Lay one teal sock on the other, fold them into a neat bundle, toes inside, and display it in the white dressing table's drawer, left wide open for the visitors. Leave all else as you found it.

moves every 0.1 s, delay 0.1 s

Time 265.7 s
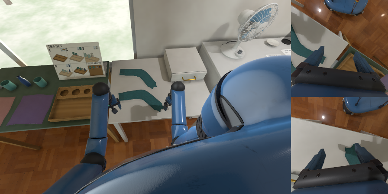C558 R546705356500600500412500453094e541653277 L447680335500600500412500453094e446644259

hold
B501499498
B505498493
B509495487
B514493481
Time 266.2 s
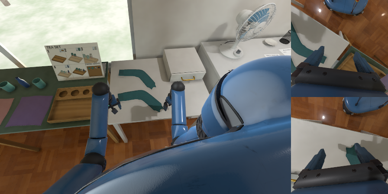C558 R546704357500600500412500453094e542653278 L447679336500600500412500453094e447644260

B518490474
B522488468
B526486463
B529485459
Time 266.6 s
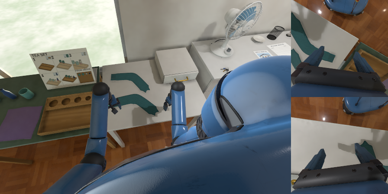C558 R546705356500600500412500453094e541653276 L447680335500600500412500453094e446644256

B531483454
B533481451
B535481449
B536480446
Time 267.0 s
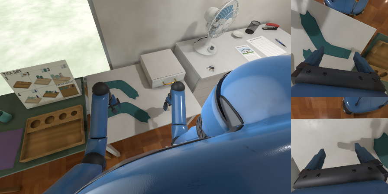C558 R546705356500600500412500453094e541653276 L447680335500600500412500453094e446644256

B537479445
B537479446
B536480447
B535480448
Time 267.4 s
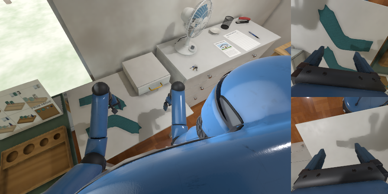C558 R546705356500600500412500453094e542653277 L447680335500600500412500453094e447644258

B534481451
B532483453
B529484457
B526486462
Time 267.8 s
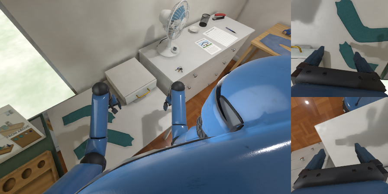C558 R546705356500600500412500453094e541653276 L447680335500600500412500453094e446644258

B522488468
B518490473
B514492479
B511495485
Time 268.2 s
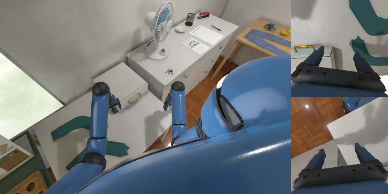C558 R546705356500600500412500453094e541653276 L447680335500600500412500453094e446644258

B506498492
hold
hold
hold
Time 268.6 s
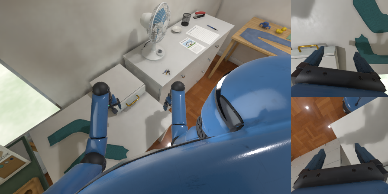C558 R546705356500600500412500453094e542653277 L447680335500600500412500453094e447644259

hold
hold
hold
hold
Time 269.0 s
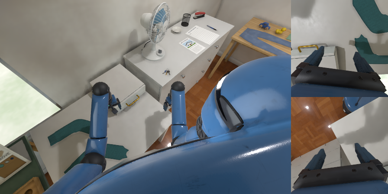C558 R546705356500600500412500453094e541653277 L447680335500600500412500453094e446644259

hold
hold
R486498495500502500497 L488501496500499500497
R471497491500505500493 L476502493500499500493
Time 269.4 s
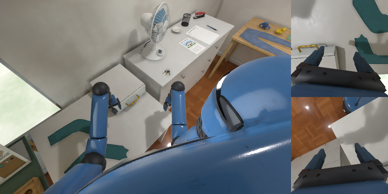C558 R546705356500600500412500453094e541653277 L446680335500600500412500453094e446644259

R458496487500507500500 L465504490500499500500
R450495485500509500489 L458505488500498500489
R447494484500510500500 L455505486500497500500
R447494484500510501496 L455504486500498500496
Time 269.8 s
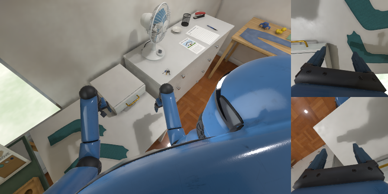C558 R524702350501600500406501466083e541654272 L428682330500600500414500450083e440646254

R448495484500509501500 L456504487500498500500
R448495484500509501495 L456505488500498501495
R447495485500509501500 L456505487500498501500
R446495485500509501496 L456505486500498500496
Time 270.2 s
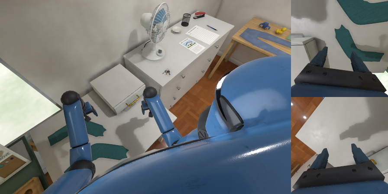C558 R503700343501600501403501478074e540653273 L410684325500600500415500448074e435647252

R446494484499510501500 L455505487500497500500
R447494484499510501496 L455504487500497501496
R447494484500509501500 L456504487500498501500
R446494484500509501495 L456504487500498501496
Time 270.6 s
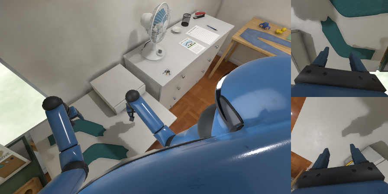C558 R477698336500600500400500494066e532653279 L388686318500600500417500444066e427646251

R446495485500510501500 L456504487500498501500
R446495485500510500496 L456504487500498500495
R446494484499509500500 L455505487500498500500
R447494484499509501496 L455505487500498501496
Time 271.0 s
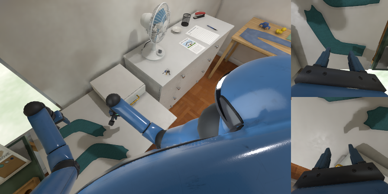C558 R456696330501600501400501507057e522651283 L371688313501600500419501442057e421644251

R447494485500509501500 L456504487500498501500
R447494484500509501496 L456504487500497500496
R446494484500510501500 L456504487
R448494485500509501497 L457504488500498501497
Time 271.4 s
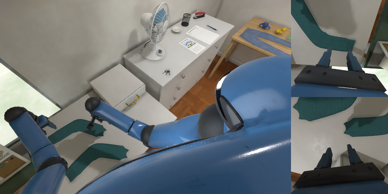C558 R433694323501600500402501521049e506645287 L351690307501600500421501439049e411639253

R456494487500508501500 L463503489500498501500
R467496490500506501500 L472502491
R482497494500503501500 L485501495
hold
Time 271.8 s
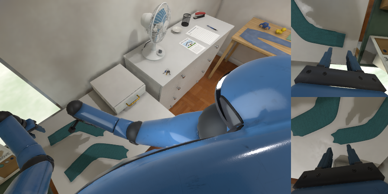C558 R416692317500600500405500531046e491635289 L337692303501600500422501437046e400632254

R501499500
hold
L500499500500499500500
hold
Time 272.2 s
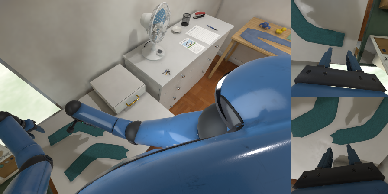C558 R415692317500600500405500531046e490636289 L336692303500600500422500437046e400632254

R500503500 L500502500
R500509500e499508500 L501509500e500509500
R500517500e499517500 L501517500e500517500
R500522500e499521500 L500522500e500521500
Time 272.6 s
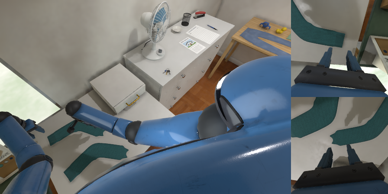C558 R415693317500600500405500531046e490635289 L336692303500600500423500437046e400633254

R500523500e500520500 L499523501e500520500
R500522500e500520500 L500522500e500520500
R500518500e500520500 L500518500e500520500
R500509500e499516500 L500510500e500517500
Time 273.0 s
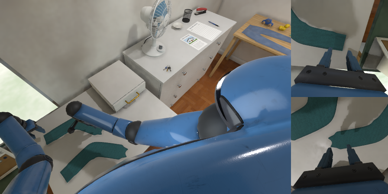C558 R415693317500600500405500531046e490636289 L336693303500600500423500437046e400632254

hold
hold
R501500499 L501499499
L501500499
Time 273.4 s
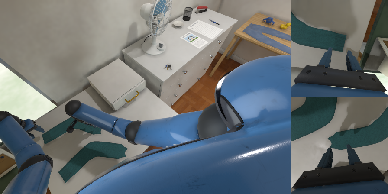C558 R415692317500600500405500531046e490635289 L336692303500600500423500437046e400632254

hold
R502508501 L502508500
R504521501 L504520501
R505530501 L505530501
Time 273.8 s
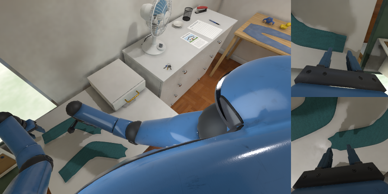C558 R416696318500600500405500531046e491636289 L337696303500600500423500437046e400633254

R505534502 L505534501
R504531501500500500500 L504531500
R502524500 L502524500
R500514500 L500514500
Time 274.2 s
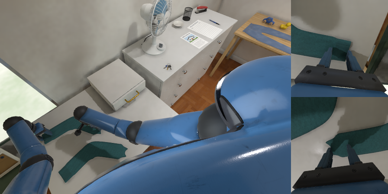C558 R418709318500600500405500531046e491636289 L339709303500600500423500437046e400632255

R500506500 L500505500
hold
hold
hold
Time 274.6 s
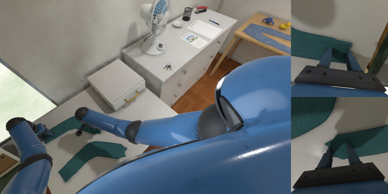C558 R417710318500600500405499531046e490636290 L338710304500600500422500437046e399632256

R500502500499500499500 L501503500
R499502501499499499489 L501503500499500499489
L502503501
R498503501500500499490 L503503501500500499490
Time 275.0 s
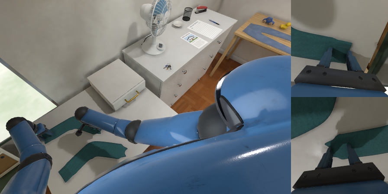C558 R417710319500600500405500530046e489635290 L338710304500600500423500437046e399631256

R497502501 L503503502500500500490
R497502501499500499490 L504503502500500500490
R496502502499500499490 L505503503500500499490
R495503502500500499490 L505504503500500499490
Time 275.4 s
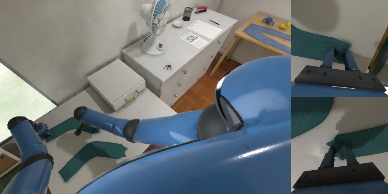C558 R415710319501600499405501531036e487633291 L340710305500600500423500437036e400632257

R495502502 L505504503500500499490
R496502502500500500490 L505504503500500499490
R495503502500500500490 L506504503500500499490
R496502501500500499490 L505504502500500499490
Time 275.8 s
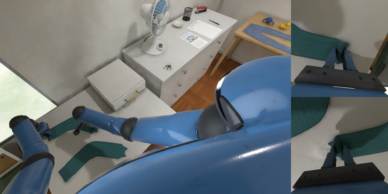C558 R413710320500600500405500531021e485631292 L341710306500600500423500437026e400632257

R498502500499500499492 L503504501499500499490
R499502500499500500492 L502504500499500500490
R500502501500500500495 L502504500500500500492
L502503500500500499492
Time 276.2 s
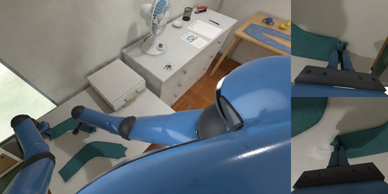C558 R412710320500600499405501531004e483630292 L342710307499600499423499437012e401632257

hold
hold
R501502500
R501500500 L500501499
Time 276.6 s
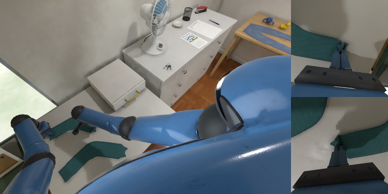C558 R412710320500600500405500531004e484630292 L342710307500600499423500437006e401632257

R501490499 L501491497
R501479497 L501480495
R501471493 L501471493500500500495
R502468489 L502468489
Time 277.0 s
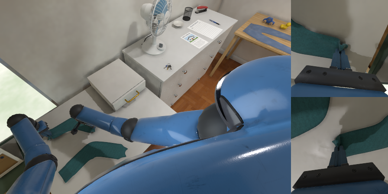C558 R413702318500600500405500531004e487633290 L343702305500600499423500437005e404635254

R503467484 L503467484
R504467482 L504468482
R504470482 L503470482
R503476484 L503475484
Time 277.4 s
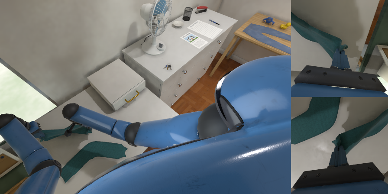C558 R414688311500600500405500531004e490636286 L344688298500600500423500437003e407639249

R501487491 L502486491
R500496497 L501496497
hold
hold
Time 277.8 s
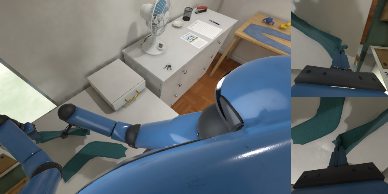C558 R415685309501600500405501531004e490636285 L345685296501600499423500437003e407639248

hold
hold
R512500494500498500500 L513500490501499501500
R525502488500497500500 L526502480501497501500
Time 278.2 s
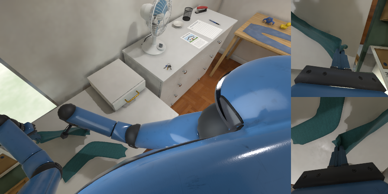C558 R417685308501600500404501530004e492638285 L347685294500600500423500436003e410641246

R533503483501496501500 L536503472501496501500
R537502481501495501500 L540502470501495500500
R538503481500495501500 L541503469501495500500
R537504482500495501500 L540503469500495500500
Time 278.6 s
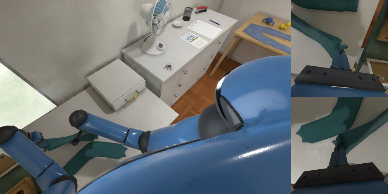C558 R432686300498600501403498523004e507647279 L363686282498600502428500431003e425650235

R537504482500495500500 L540504469500495500500
R536504481500495500500 L540504469501495500500
R535506481500495500500 L538507470501495500500
R532510482500496500500 L534510472500496500500
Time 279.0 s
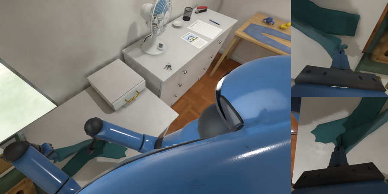C558 R446688293497600501401497516004e520651275 L378688269498600503432501426003e439653224

R522517484500498499500 L524517478499497499500
R512523487500499498500 L513523484
R505524490499499498500 L506525489498499499500
R503523492499500498500 L503523491498500499500
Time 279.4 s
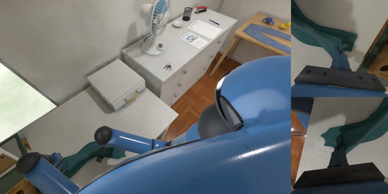C558 R454697286499600501401499513004e532653272 L387697260499600501435500424003e452653214

R503521493 L502521493499500499500
R503519493 L502519494
R503517494 L503517494
R502515495500500500515 L503514495500500500515
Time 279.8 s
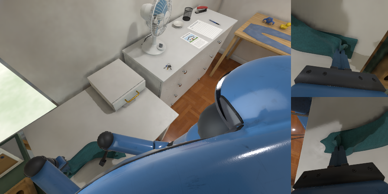C558 R456705283500600500401500514004e534653271 L388705258500600500435500424003e454653213

R502509497 L501508497
R502502499500499501531 L499503498501500499531
R503499500500499503500 L497500497502500499500
R505499499500500504519 L496498496503500498522
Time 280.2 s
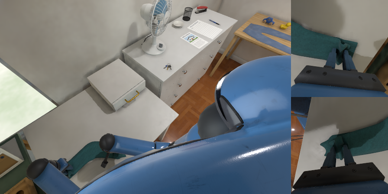C558 R457708282499600500401499513035e537653270 L389708256501600502435502424034e456653213

R506499499500500504500 L496498496503500498500
R507499499501500504500 L496499495503500498500
R506498499501500504500 L496499495503500497500
R505499499500500503500 L497499496503500497500
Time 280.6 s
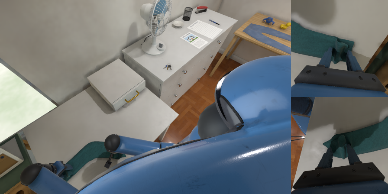C558 R459707282493600501401493513046e541654270 L387708254504600506435507424046e455653214

R502499500500500502500
R502500500 L499500499
hold
hold
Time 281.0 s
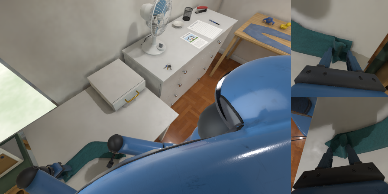C558 R460707281491600501401491513046e545653269 L386708253506599508435510424046e455653215

R499501500 L501500500
R499506500500500501500 L502505500500499500500
R500510500 L503509499
R500508500 L503508499
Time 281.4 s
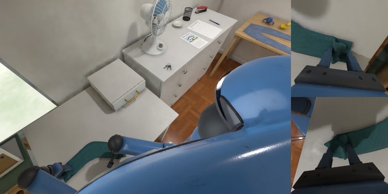C558 R460709281490599501401490513046e545653269 L386709253506600508436510424046e455653215

R499503500500499500490 L503506500499500499489
R498502500 L503505501
R497502501500500500490 L503504502500500499477
R496502501500500501490 L504503503
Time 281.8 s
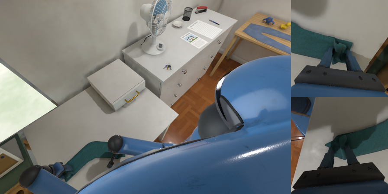C558 R459710282490600501401490512036e544654270 L387710254505600507436508424029e455653214

R495502501500500501490 L504502504501499499490
R495501501500500500490 L504502504501499499490
R494501501500500500490 L504502504500500499490
R494502500500500500491 L504502505500500499493
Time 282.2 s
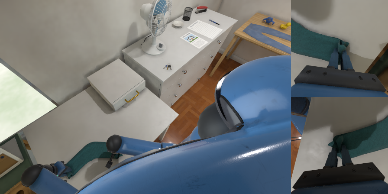C558 R457710282490599502401490512016e542654270 L388710255506600507437509423010e456653214

R494502501500500500492 L503503505500500500495
R495502501 L503503504
R496502501 L503502503
hold
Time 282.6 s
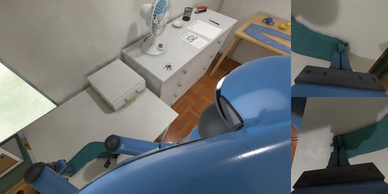C558 R455710282490599502401490512008e540654270 L390710257506600507437509423006e456653213

hold
hold
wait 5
R494488501499498500500 L500499500502500498500
R488474502500496500500 L500496500505500496500
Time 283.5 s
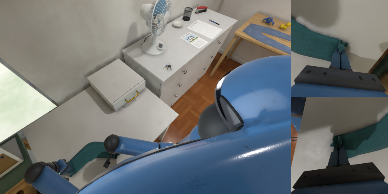C558 R454708282490599501401490511008e539654270 L390709257507599508437511423006e456653213

R480469503500493500500 L499497500506500494500
R474471503500490500500 L500498500507500493500
R468476504500488500500 L500499500508500493500
R465482504500487500500 L500499500508500494500
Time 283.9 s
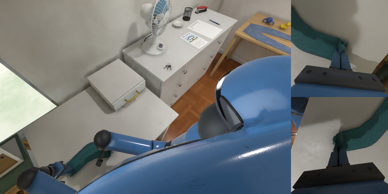C558 R443695284489599500401489497008e527652272 L390708257516597519438525425006e455653215

R464488503500487500500 L500499500508500494500
R464493502500487500500 L500499500508500493500
R467498497499487501500 L500499500507500494500
R470501491498487501500 L500500500505500496500
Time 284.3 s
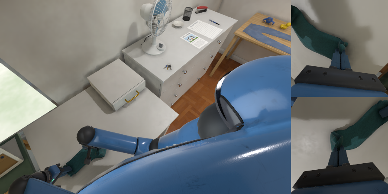C558 R428692284490599497403489477008e512649274 L390708256525592530442539429006e452653217

R473505488497487501500
R474508486496487502500 L500500500501500499500
R475514486496487502500
R476519486496488502500
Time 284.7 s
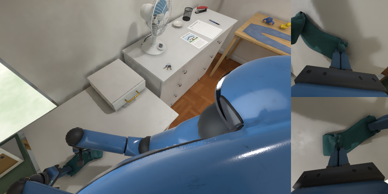C558 R416696278489599490410486459007e501644275 L390708257527591532442542430006e451653217

R482522490496490502500
R488522493496493502500
R494514496497497501500
L501499500
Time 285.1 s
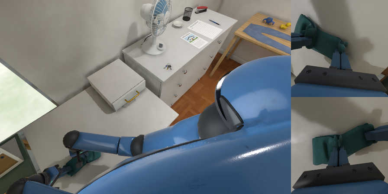C558 R410705275489598483415482451007e496641275 L390708257527591532442542430006e452653217

hold
hold
R500500500500500500527
hold
hold
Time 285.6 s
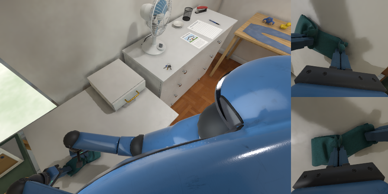C558 R410705275489598483415482451007e495641275 L390708257527591532442542430006e452653217

hold
hold
hold
R501498501
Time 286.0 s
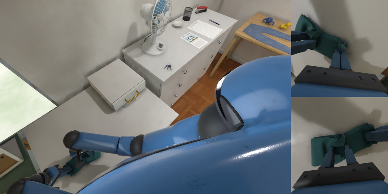C558 R410705275489598483415482451034e495641275 L390708257527591532442542430006e452653217

R503487502
R507475503501501500500 L501498500
R518471508503504497500 L503489503499501501500
R529474513506509494500 L507479507499503502500
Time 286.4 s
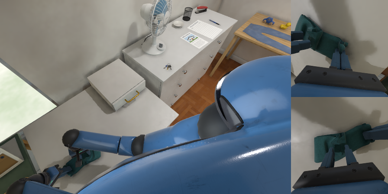C558 R413697276489598484414483452034e499643275 L390707257527591532442541430006e452653217

R534481518508512493500 L511474512498505504500
R537489522509514493500 L514473517497506505500
R538493528507516494500 L517477521497507506500
R538495534505517496497 L519482523496508507500
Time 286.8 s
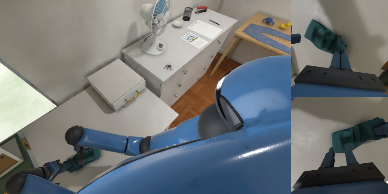C558 R427690285496600497406496467034e508647275 L395696263522594526434534433006e454653215

R537497539503518498500 L521488524496508507500
R535498542502518500500 L521492523496509507500
R534498542502518501500 L521496520495509507500
R533498543502518501500 L521500516495509507500
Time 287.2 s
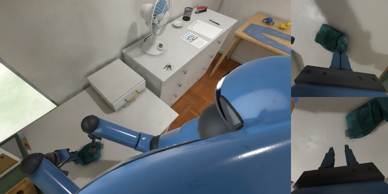C558 R443688302498600501400498494031e519651277 L404691273514598517423521440006e454653211

R532498544501518501500 L521504512495510506500
R530498545501518501500 L521507510495510506500
R529498546501518501500 L522511510494509506500
R527497548501517501496 L521516509494509505500
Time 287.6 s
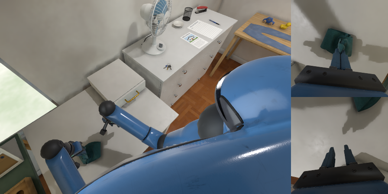C558 R457687321496600503402495521031e525652280 L414694278506600506413508451006e452653209

R525498549501517501500 L516519507496508504500
R523498549501517502500 L511520505497505503500
R522497549501517502500 L505513503
R521497550501517501500 L502504501500501500500
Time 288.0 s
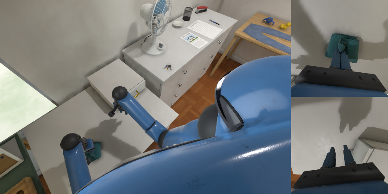C558 R468686342494600505411493546027e525651286 L420702281500600499409500459006e450653208

R520498550500516501500
R520498549500516502500
R518498543501514502497
R513498532501511501500
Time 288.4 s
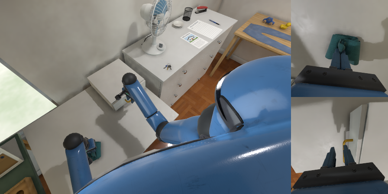C558 R476686361493600506424491564027e524648295 L420702281500600500409500459006e451653208

R507498517
hold
R500500500
hold
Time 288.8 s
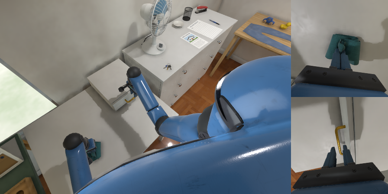C558 R480685370493599507430490571024e523647299 L420702281500600500409500459006e450653208

hold
hold
L500500500500500500518
hold
hold
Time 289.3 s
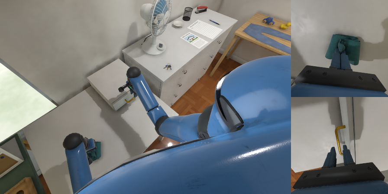C558 R480685370493599507430490571024e523647299 L420702281500600500409500459006e450653208

hold
hold
hold
L503499502500500500520
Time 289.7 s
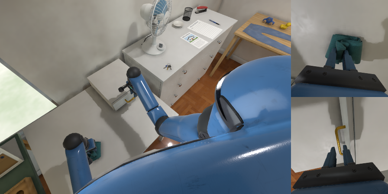C558 R480685370493599507430490571024e523647299 L420702281500600500409500459024e451653208

L510499504
L516500507500500500516
L519501509
L521501510
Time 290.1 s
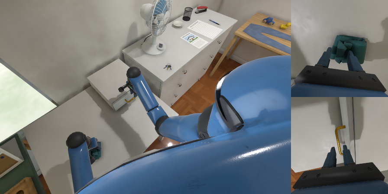C558 R480685370493599507430490571024e523647299 L425702284500600500409500459054e449653208

L524501510
L522493509500500500504
L517478508
L509473505501504500505
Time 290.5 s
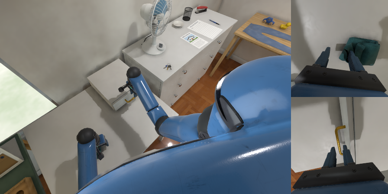C558 R480685370493599507430490571024e523647299 L434701287500600499409499459058e448653209

L500479500501511499500
L493488496500516499500
L490494496500517500500
L490497496500517501505
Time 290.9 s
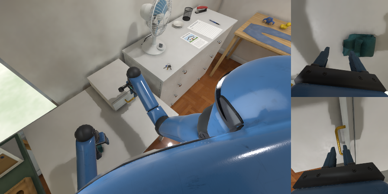C558 R480685370493599507430490571024e523647299 L434692288500600501403500476063e447653211

L490498495500518501500
L491498495500518500503
L490498496500518500500
L490498496501517501503
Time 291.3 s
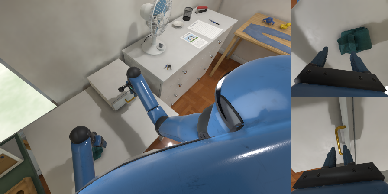C558 R480685370493599507430490571024e523647299 L431691286500600501400500500071e448653210

L490498496501517501500
L490498495500518501503
L490498495500518501500
L491498496500517500503
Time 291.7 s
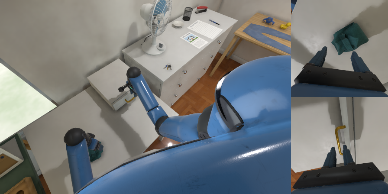C558 R480685370493599507430490571024e523647299 L425690284499600502405499530077e449653209

L491498496500517500500
L490498496501518501503
L490498495501518501500
L490498495500517501503
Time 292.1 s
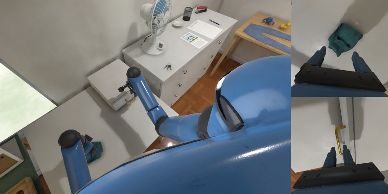C558 R480685370493599507430490571024e523647299 L422690282499600502414498552083e450653209

L490498496500517501500
L490498496500518501503
L491498496500518501500
L491498496500517501503
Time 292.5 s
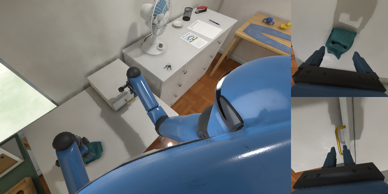C558 R480685370493599507430490571024e523647299 L417689280499600503434497575089e451653209

L490497495500517501500
L491498496500516501500
L493498497500513501500
L495499498500508501500
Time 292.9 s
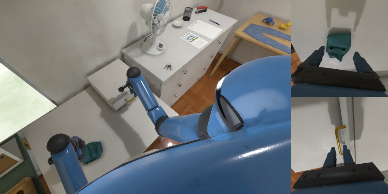C558 R480685370493599507430490571024e523647299 L413688278499600503455496589092e451653210

hold
L500500500500501500500
hold
hold
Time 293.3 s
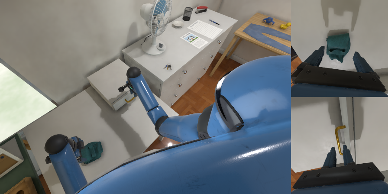C558 R480685370493599507430490571024e523647299 L412688278498600504460496591092e451653210

L499508497499500500473
L497518495498500499460
L497522494498500499460
L499521496499499499460
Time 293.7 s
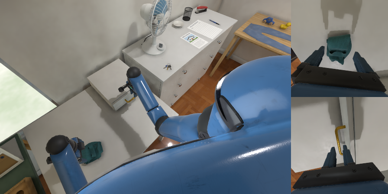C558 R480685370493599507430490571024e523647299 L411692277499600502460498592087e452653209

L506518500499499500460
L514515504499500500472
L519511508
L522507509
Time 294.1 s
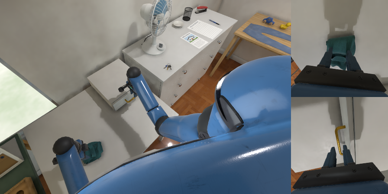C558 R480685370493599507430490571024e523647299 L415701277500600500459500591030e452653207

L524504510
L525502511
L525501512
L525499511500500500511
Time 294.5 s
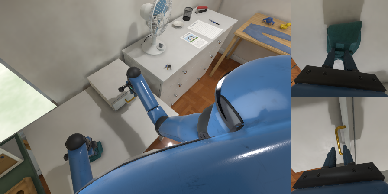C558 R480685370493599507430490571024e523647299 L426702282500600500459500591030e450653207

L522489510
L515479507501500499532
L498473500
L481473491501500500531
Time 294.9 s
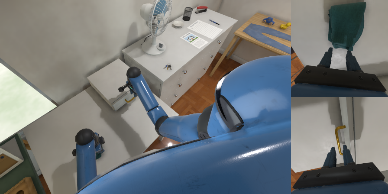C558 R480685370493599507430490571024e523647299 L433696285500600501459499591058e448653208

L466480484502500501500
L458489480502500501518
L461493482
L470495487501500501500
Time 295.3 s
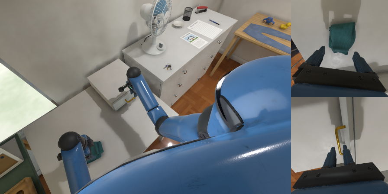C558 R480685370493599507430490571024e523647300 L418689279499600503459497591094e452653208

L483497493
L494499497
hold
hold
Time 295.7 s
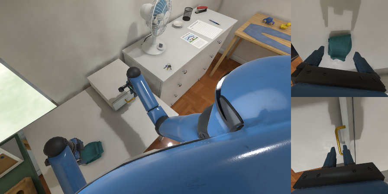C558 R480685370493599507430490571024e523647299 L412687276499600504459496591094e452653208

R499510500500501500500 L506511503498500500500
R498521500 L511522505497500499500
R498524501 L510527504497500499500
R499522502 L507528503
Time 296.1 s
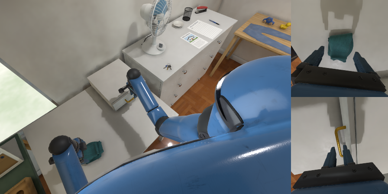C558 R479690370493600507431490571024e524647299 L414692277499600501459498591094e452653208

R499520501 L504528501
R499517500 L501526500500500499500
R499510500 L500524499
L500520500
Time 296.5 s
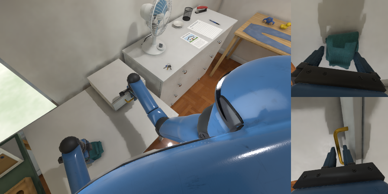C558 R479699371493600507431490571024e524647298 L416706278500600500459500591094e452653207

L500512500
hold
hold
hold
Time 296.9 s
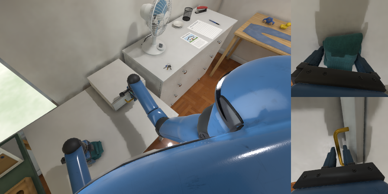C558 R478700371493599507431490571024e523647298 L416710278500600500459500591094e452652207

hold
hold
R500500500500500500484 L500502499499500500490
L500502499499500500490
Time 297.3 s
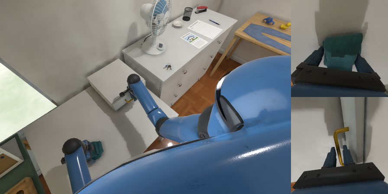C558 R479700371493599507431490571024e524647298 L416710278500600501459499591094e452652206

L500501499499500500490
hold
L501502499499500499490
L501502499499500499490
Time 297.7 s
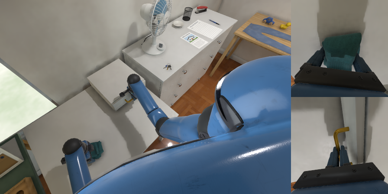C558 R479700371493599507430490571010e524647298 L416710278499600501459499591084e452652206

L500501499499500499490
R499499501500501500497
R499499501500501500505 L501502499499500500490
L501502499499500500490
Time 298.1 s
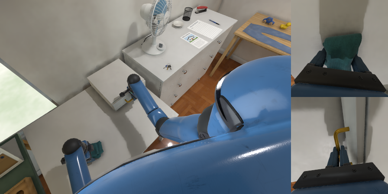C558 R479700371493600507430490571010e524647298 L416710278499600501459499591074e452652206

L500501499499500499490
hold
hold
L501502499499500500490
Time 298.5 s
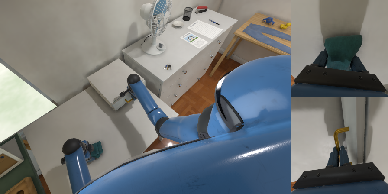C558 R479700371493600507430490571010e524647298 L416710278500600501459499591064e452652206

L500502499499500500490
L500502499499500499490
hold
hold
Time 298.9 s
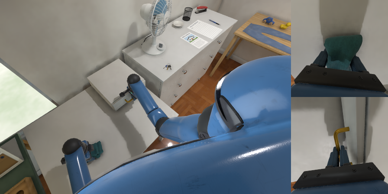C558 R479700371493600507430490571010e523647298 L416710278500600501459499591055e452652206

L501502499499500500490
L501502499499500500490
L500502499499500499490
hold
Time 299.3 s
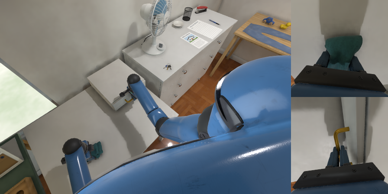C558 R479700371493600507430490571010e524647298 L416710278500600501459499591045e452652206

L501502499499500500490
L501502499499501500490
L500502498499500499490
L500502498499500499500
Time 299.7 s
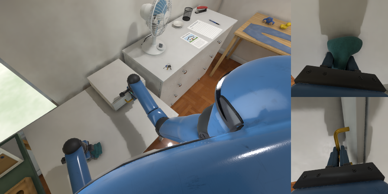C558 R479700371493600507430490571010e524647298 L416710278499600501459499591036e452652206

L500502499
L500502499499500500494
hold
hold
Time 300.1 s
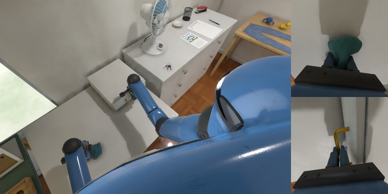C558 R479700371493600507430490571010e524647298 L416710278499600501459499591030e452652206

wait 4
R504499495 L500492499
R510499489 L500483499
R518499481 L500477500
R525499474 L502475500500499500500
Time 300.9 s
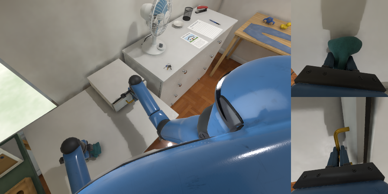C558 R483700366493599507430490571010e528649293 L416704277500600500459500591030e453652206

R530499469 L504476502501497500500
R532499466 L506477505502496501500
R533499465 L507481507502495501500
R533500465 L508486507502493500500
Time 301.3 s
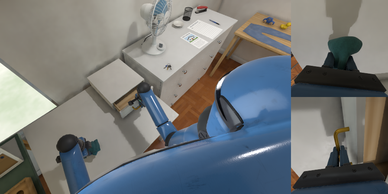C558 R497700352493599508430489571010e537653277 L418694280499600502454497589030e451653207

R533500465 L508489507503493500500
R533500465 L508490508503493501500
R533500465 L509490508503493501500
R533500466 L509489508503493500500
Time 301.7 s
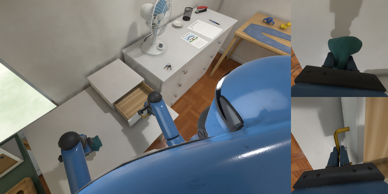C558 R511700337492599508430489571010e545653259 L422689284497600506444493583030e450653207

R530500468 L508490508503493500500
R525500473 L508490508503493500500
R517500482 L507492506503495500500
R507500492
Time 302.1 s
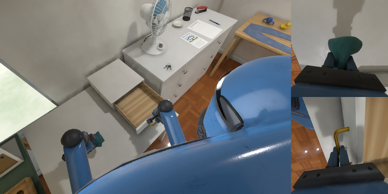C558 R522700326493599508430489571010e548650245 L425685287496599511437489577030e449653208

hold
hold
R500500500500500500500
hold
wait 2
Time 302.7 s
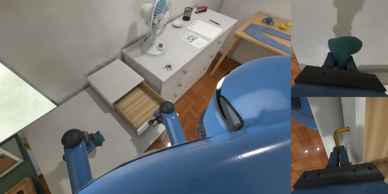C558 R522700325493599507430490571010e548650245 L426685287496599511437489577030e449653208

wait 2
R502500498 L502499502500500500496
R504500496 L505499504
R504500495 L511498510500499500500
R504500496500500500512 L519497517
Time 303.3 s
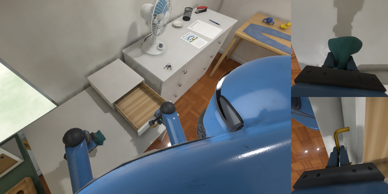C558 R524700324493599508430489571010e548649243 L428685290496599511436489576026e448653210

L530496526500498499500
L538495532501497498500
L541494535501498498500
L541494536500498498500
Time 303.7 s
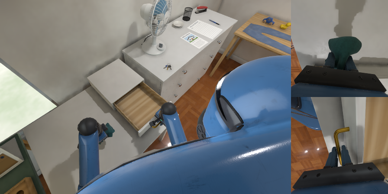C558 R524700324493599508430490571022e548649242 L443683303497599511434489574027e446653221

L541494537500498497500
L542494537501498497500
L541496536500498498500
R500498500 L540497537499498499500
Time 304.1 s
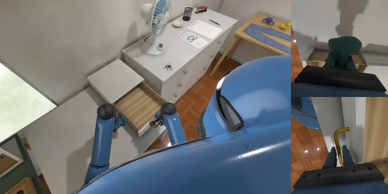C558 R524700324493599508430490571022e548649242 L462681319499599511431491572026e449651239

R500491500 L540499538498499499500
R500484500 L540501538497499499500
R500480500 L539502538496500499500
R501478500500500500512 L538502538496500499500
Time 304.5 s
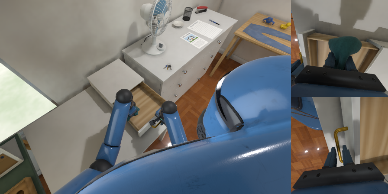C558 R524694324493599508430489571022e548649243 L479682335499600506430495571026e458644258

R504476501501500498500 L537505537496500499500
R508475502503501497533 L533510534497500499500
R511475504505501496500 L525519525498500500500
R514475504506500494531 L515528515499500500500
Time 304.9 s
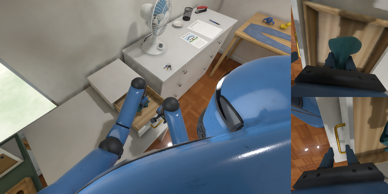C558 R527683325497599512430489571053e547649244 L493687349499600500430500571026e466632274

R513477504505500494500 L506532507
R511480503504500495500 L501531503
R507488502503500497500 L499529501
R502496501 L499524500
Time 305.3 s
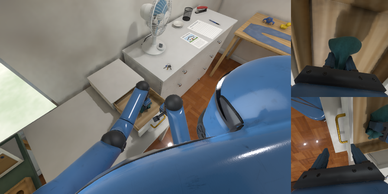C558 R532675326504598519429489570070e547650244 L495700351499600500430500571026e468629277

L499514500
hold
hold
hold
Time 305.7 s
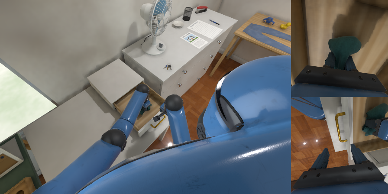C558 R532675326504598519429489570070e547650244 L495704351500600500430500571026e468628278

hold
L500500500500500500540
L500500500500500500540
L500500500500500500540
L500500500500500500540
L500500500500500500540
L500500500500500500540
L500500500500500500540
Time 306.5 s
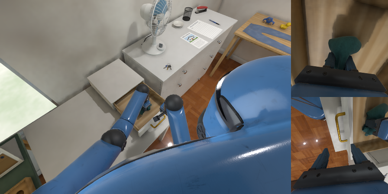C558 R532675326504598519429489570070e547650244 L495704351500600500430500571026e468628278

L500499500500500500540
L500499499500500500540
L500500499500500500538
hold
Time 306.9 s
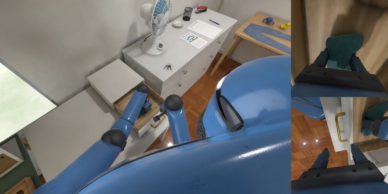C558 R532675326504598519429489570070e547650244 L495704351500600500430500571069e468628278

hold
L500498500
L500487501
L500475500
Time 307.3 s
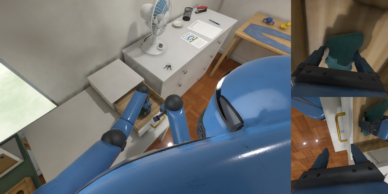C558 R532675326504598519429489570070e547650244 L495703351500600500430500571094e468629277

L500467500
L499463499
L493464493500500500500
L485470485501500500500
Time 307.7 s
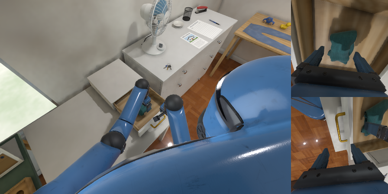C558 R532675326504598519429489570070e547650244 L495688351500600501430499571094e466632275

L475481475503500500500
L466492467503500500500
L462497463503500500500
L462498463504500500500
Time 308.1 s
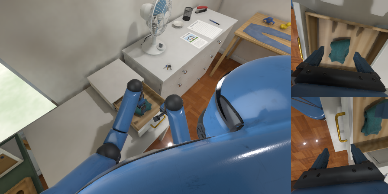C558 R532675326504598519429489570070e547650244 L485681341500600504430497571094e461640264

L462499463504500501500
L463499463503500501500
L463498463503500500500
L464498464503500500500
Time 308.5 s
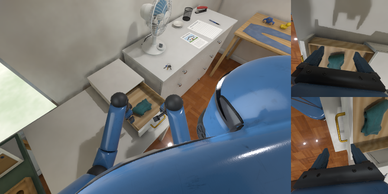C558 R532675326504598519429489570070e547650244 L469680325500599511430492571094e452649246

L468499469503500501500
L476499477503500501500
L487499488
L496500496
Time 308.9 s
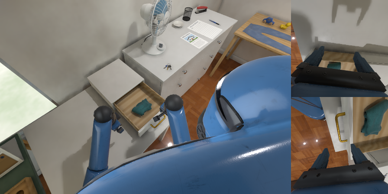C558 R532675326504598519429489570070e548650245 L455679312500599516430489571094e447653230

hold
hold
hold
hold
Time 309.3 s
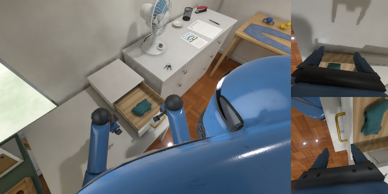C558 R532675326504598519429489570070e547650244 L454679311500599516430488571094e447653228

hold
hold
hold
hold
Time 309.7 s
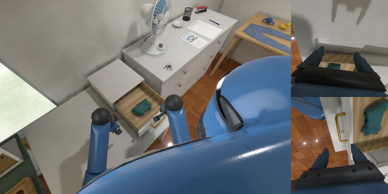C558 R532675326504598519429489570070e547650244 L454679311500599516430488571094e447653229

hold
hold
hold
hold
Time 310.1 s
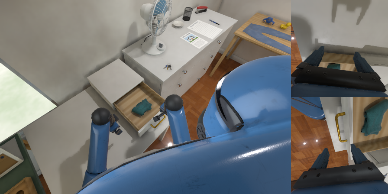C558 R532675326504598519429489570070e547650244 L454679311500599516430488571094e447653229

hold
hold
hold
hold
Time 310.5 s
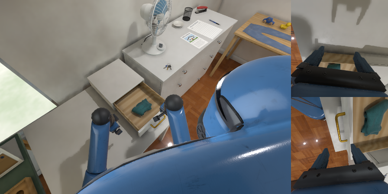C558 R532675326504598519429489570070e547650244 L454679311500599516430488571094e447653229

done
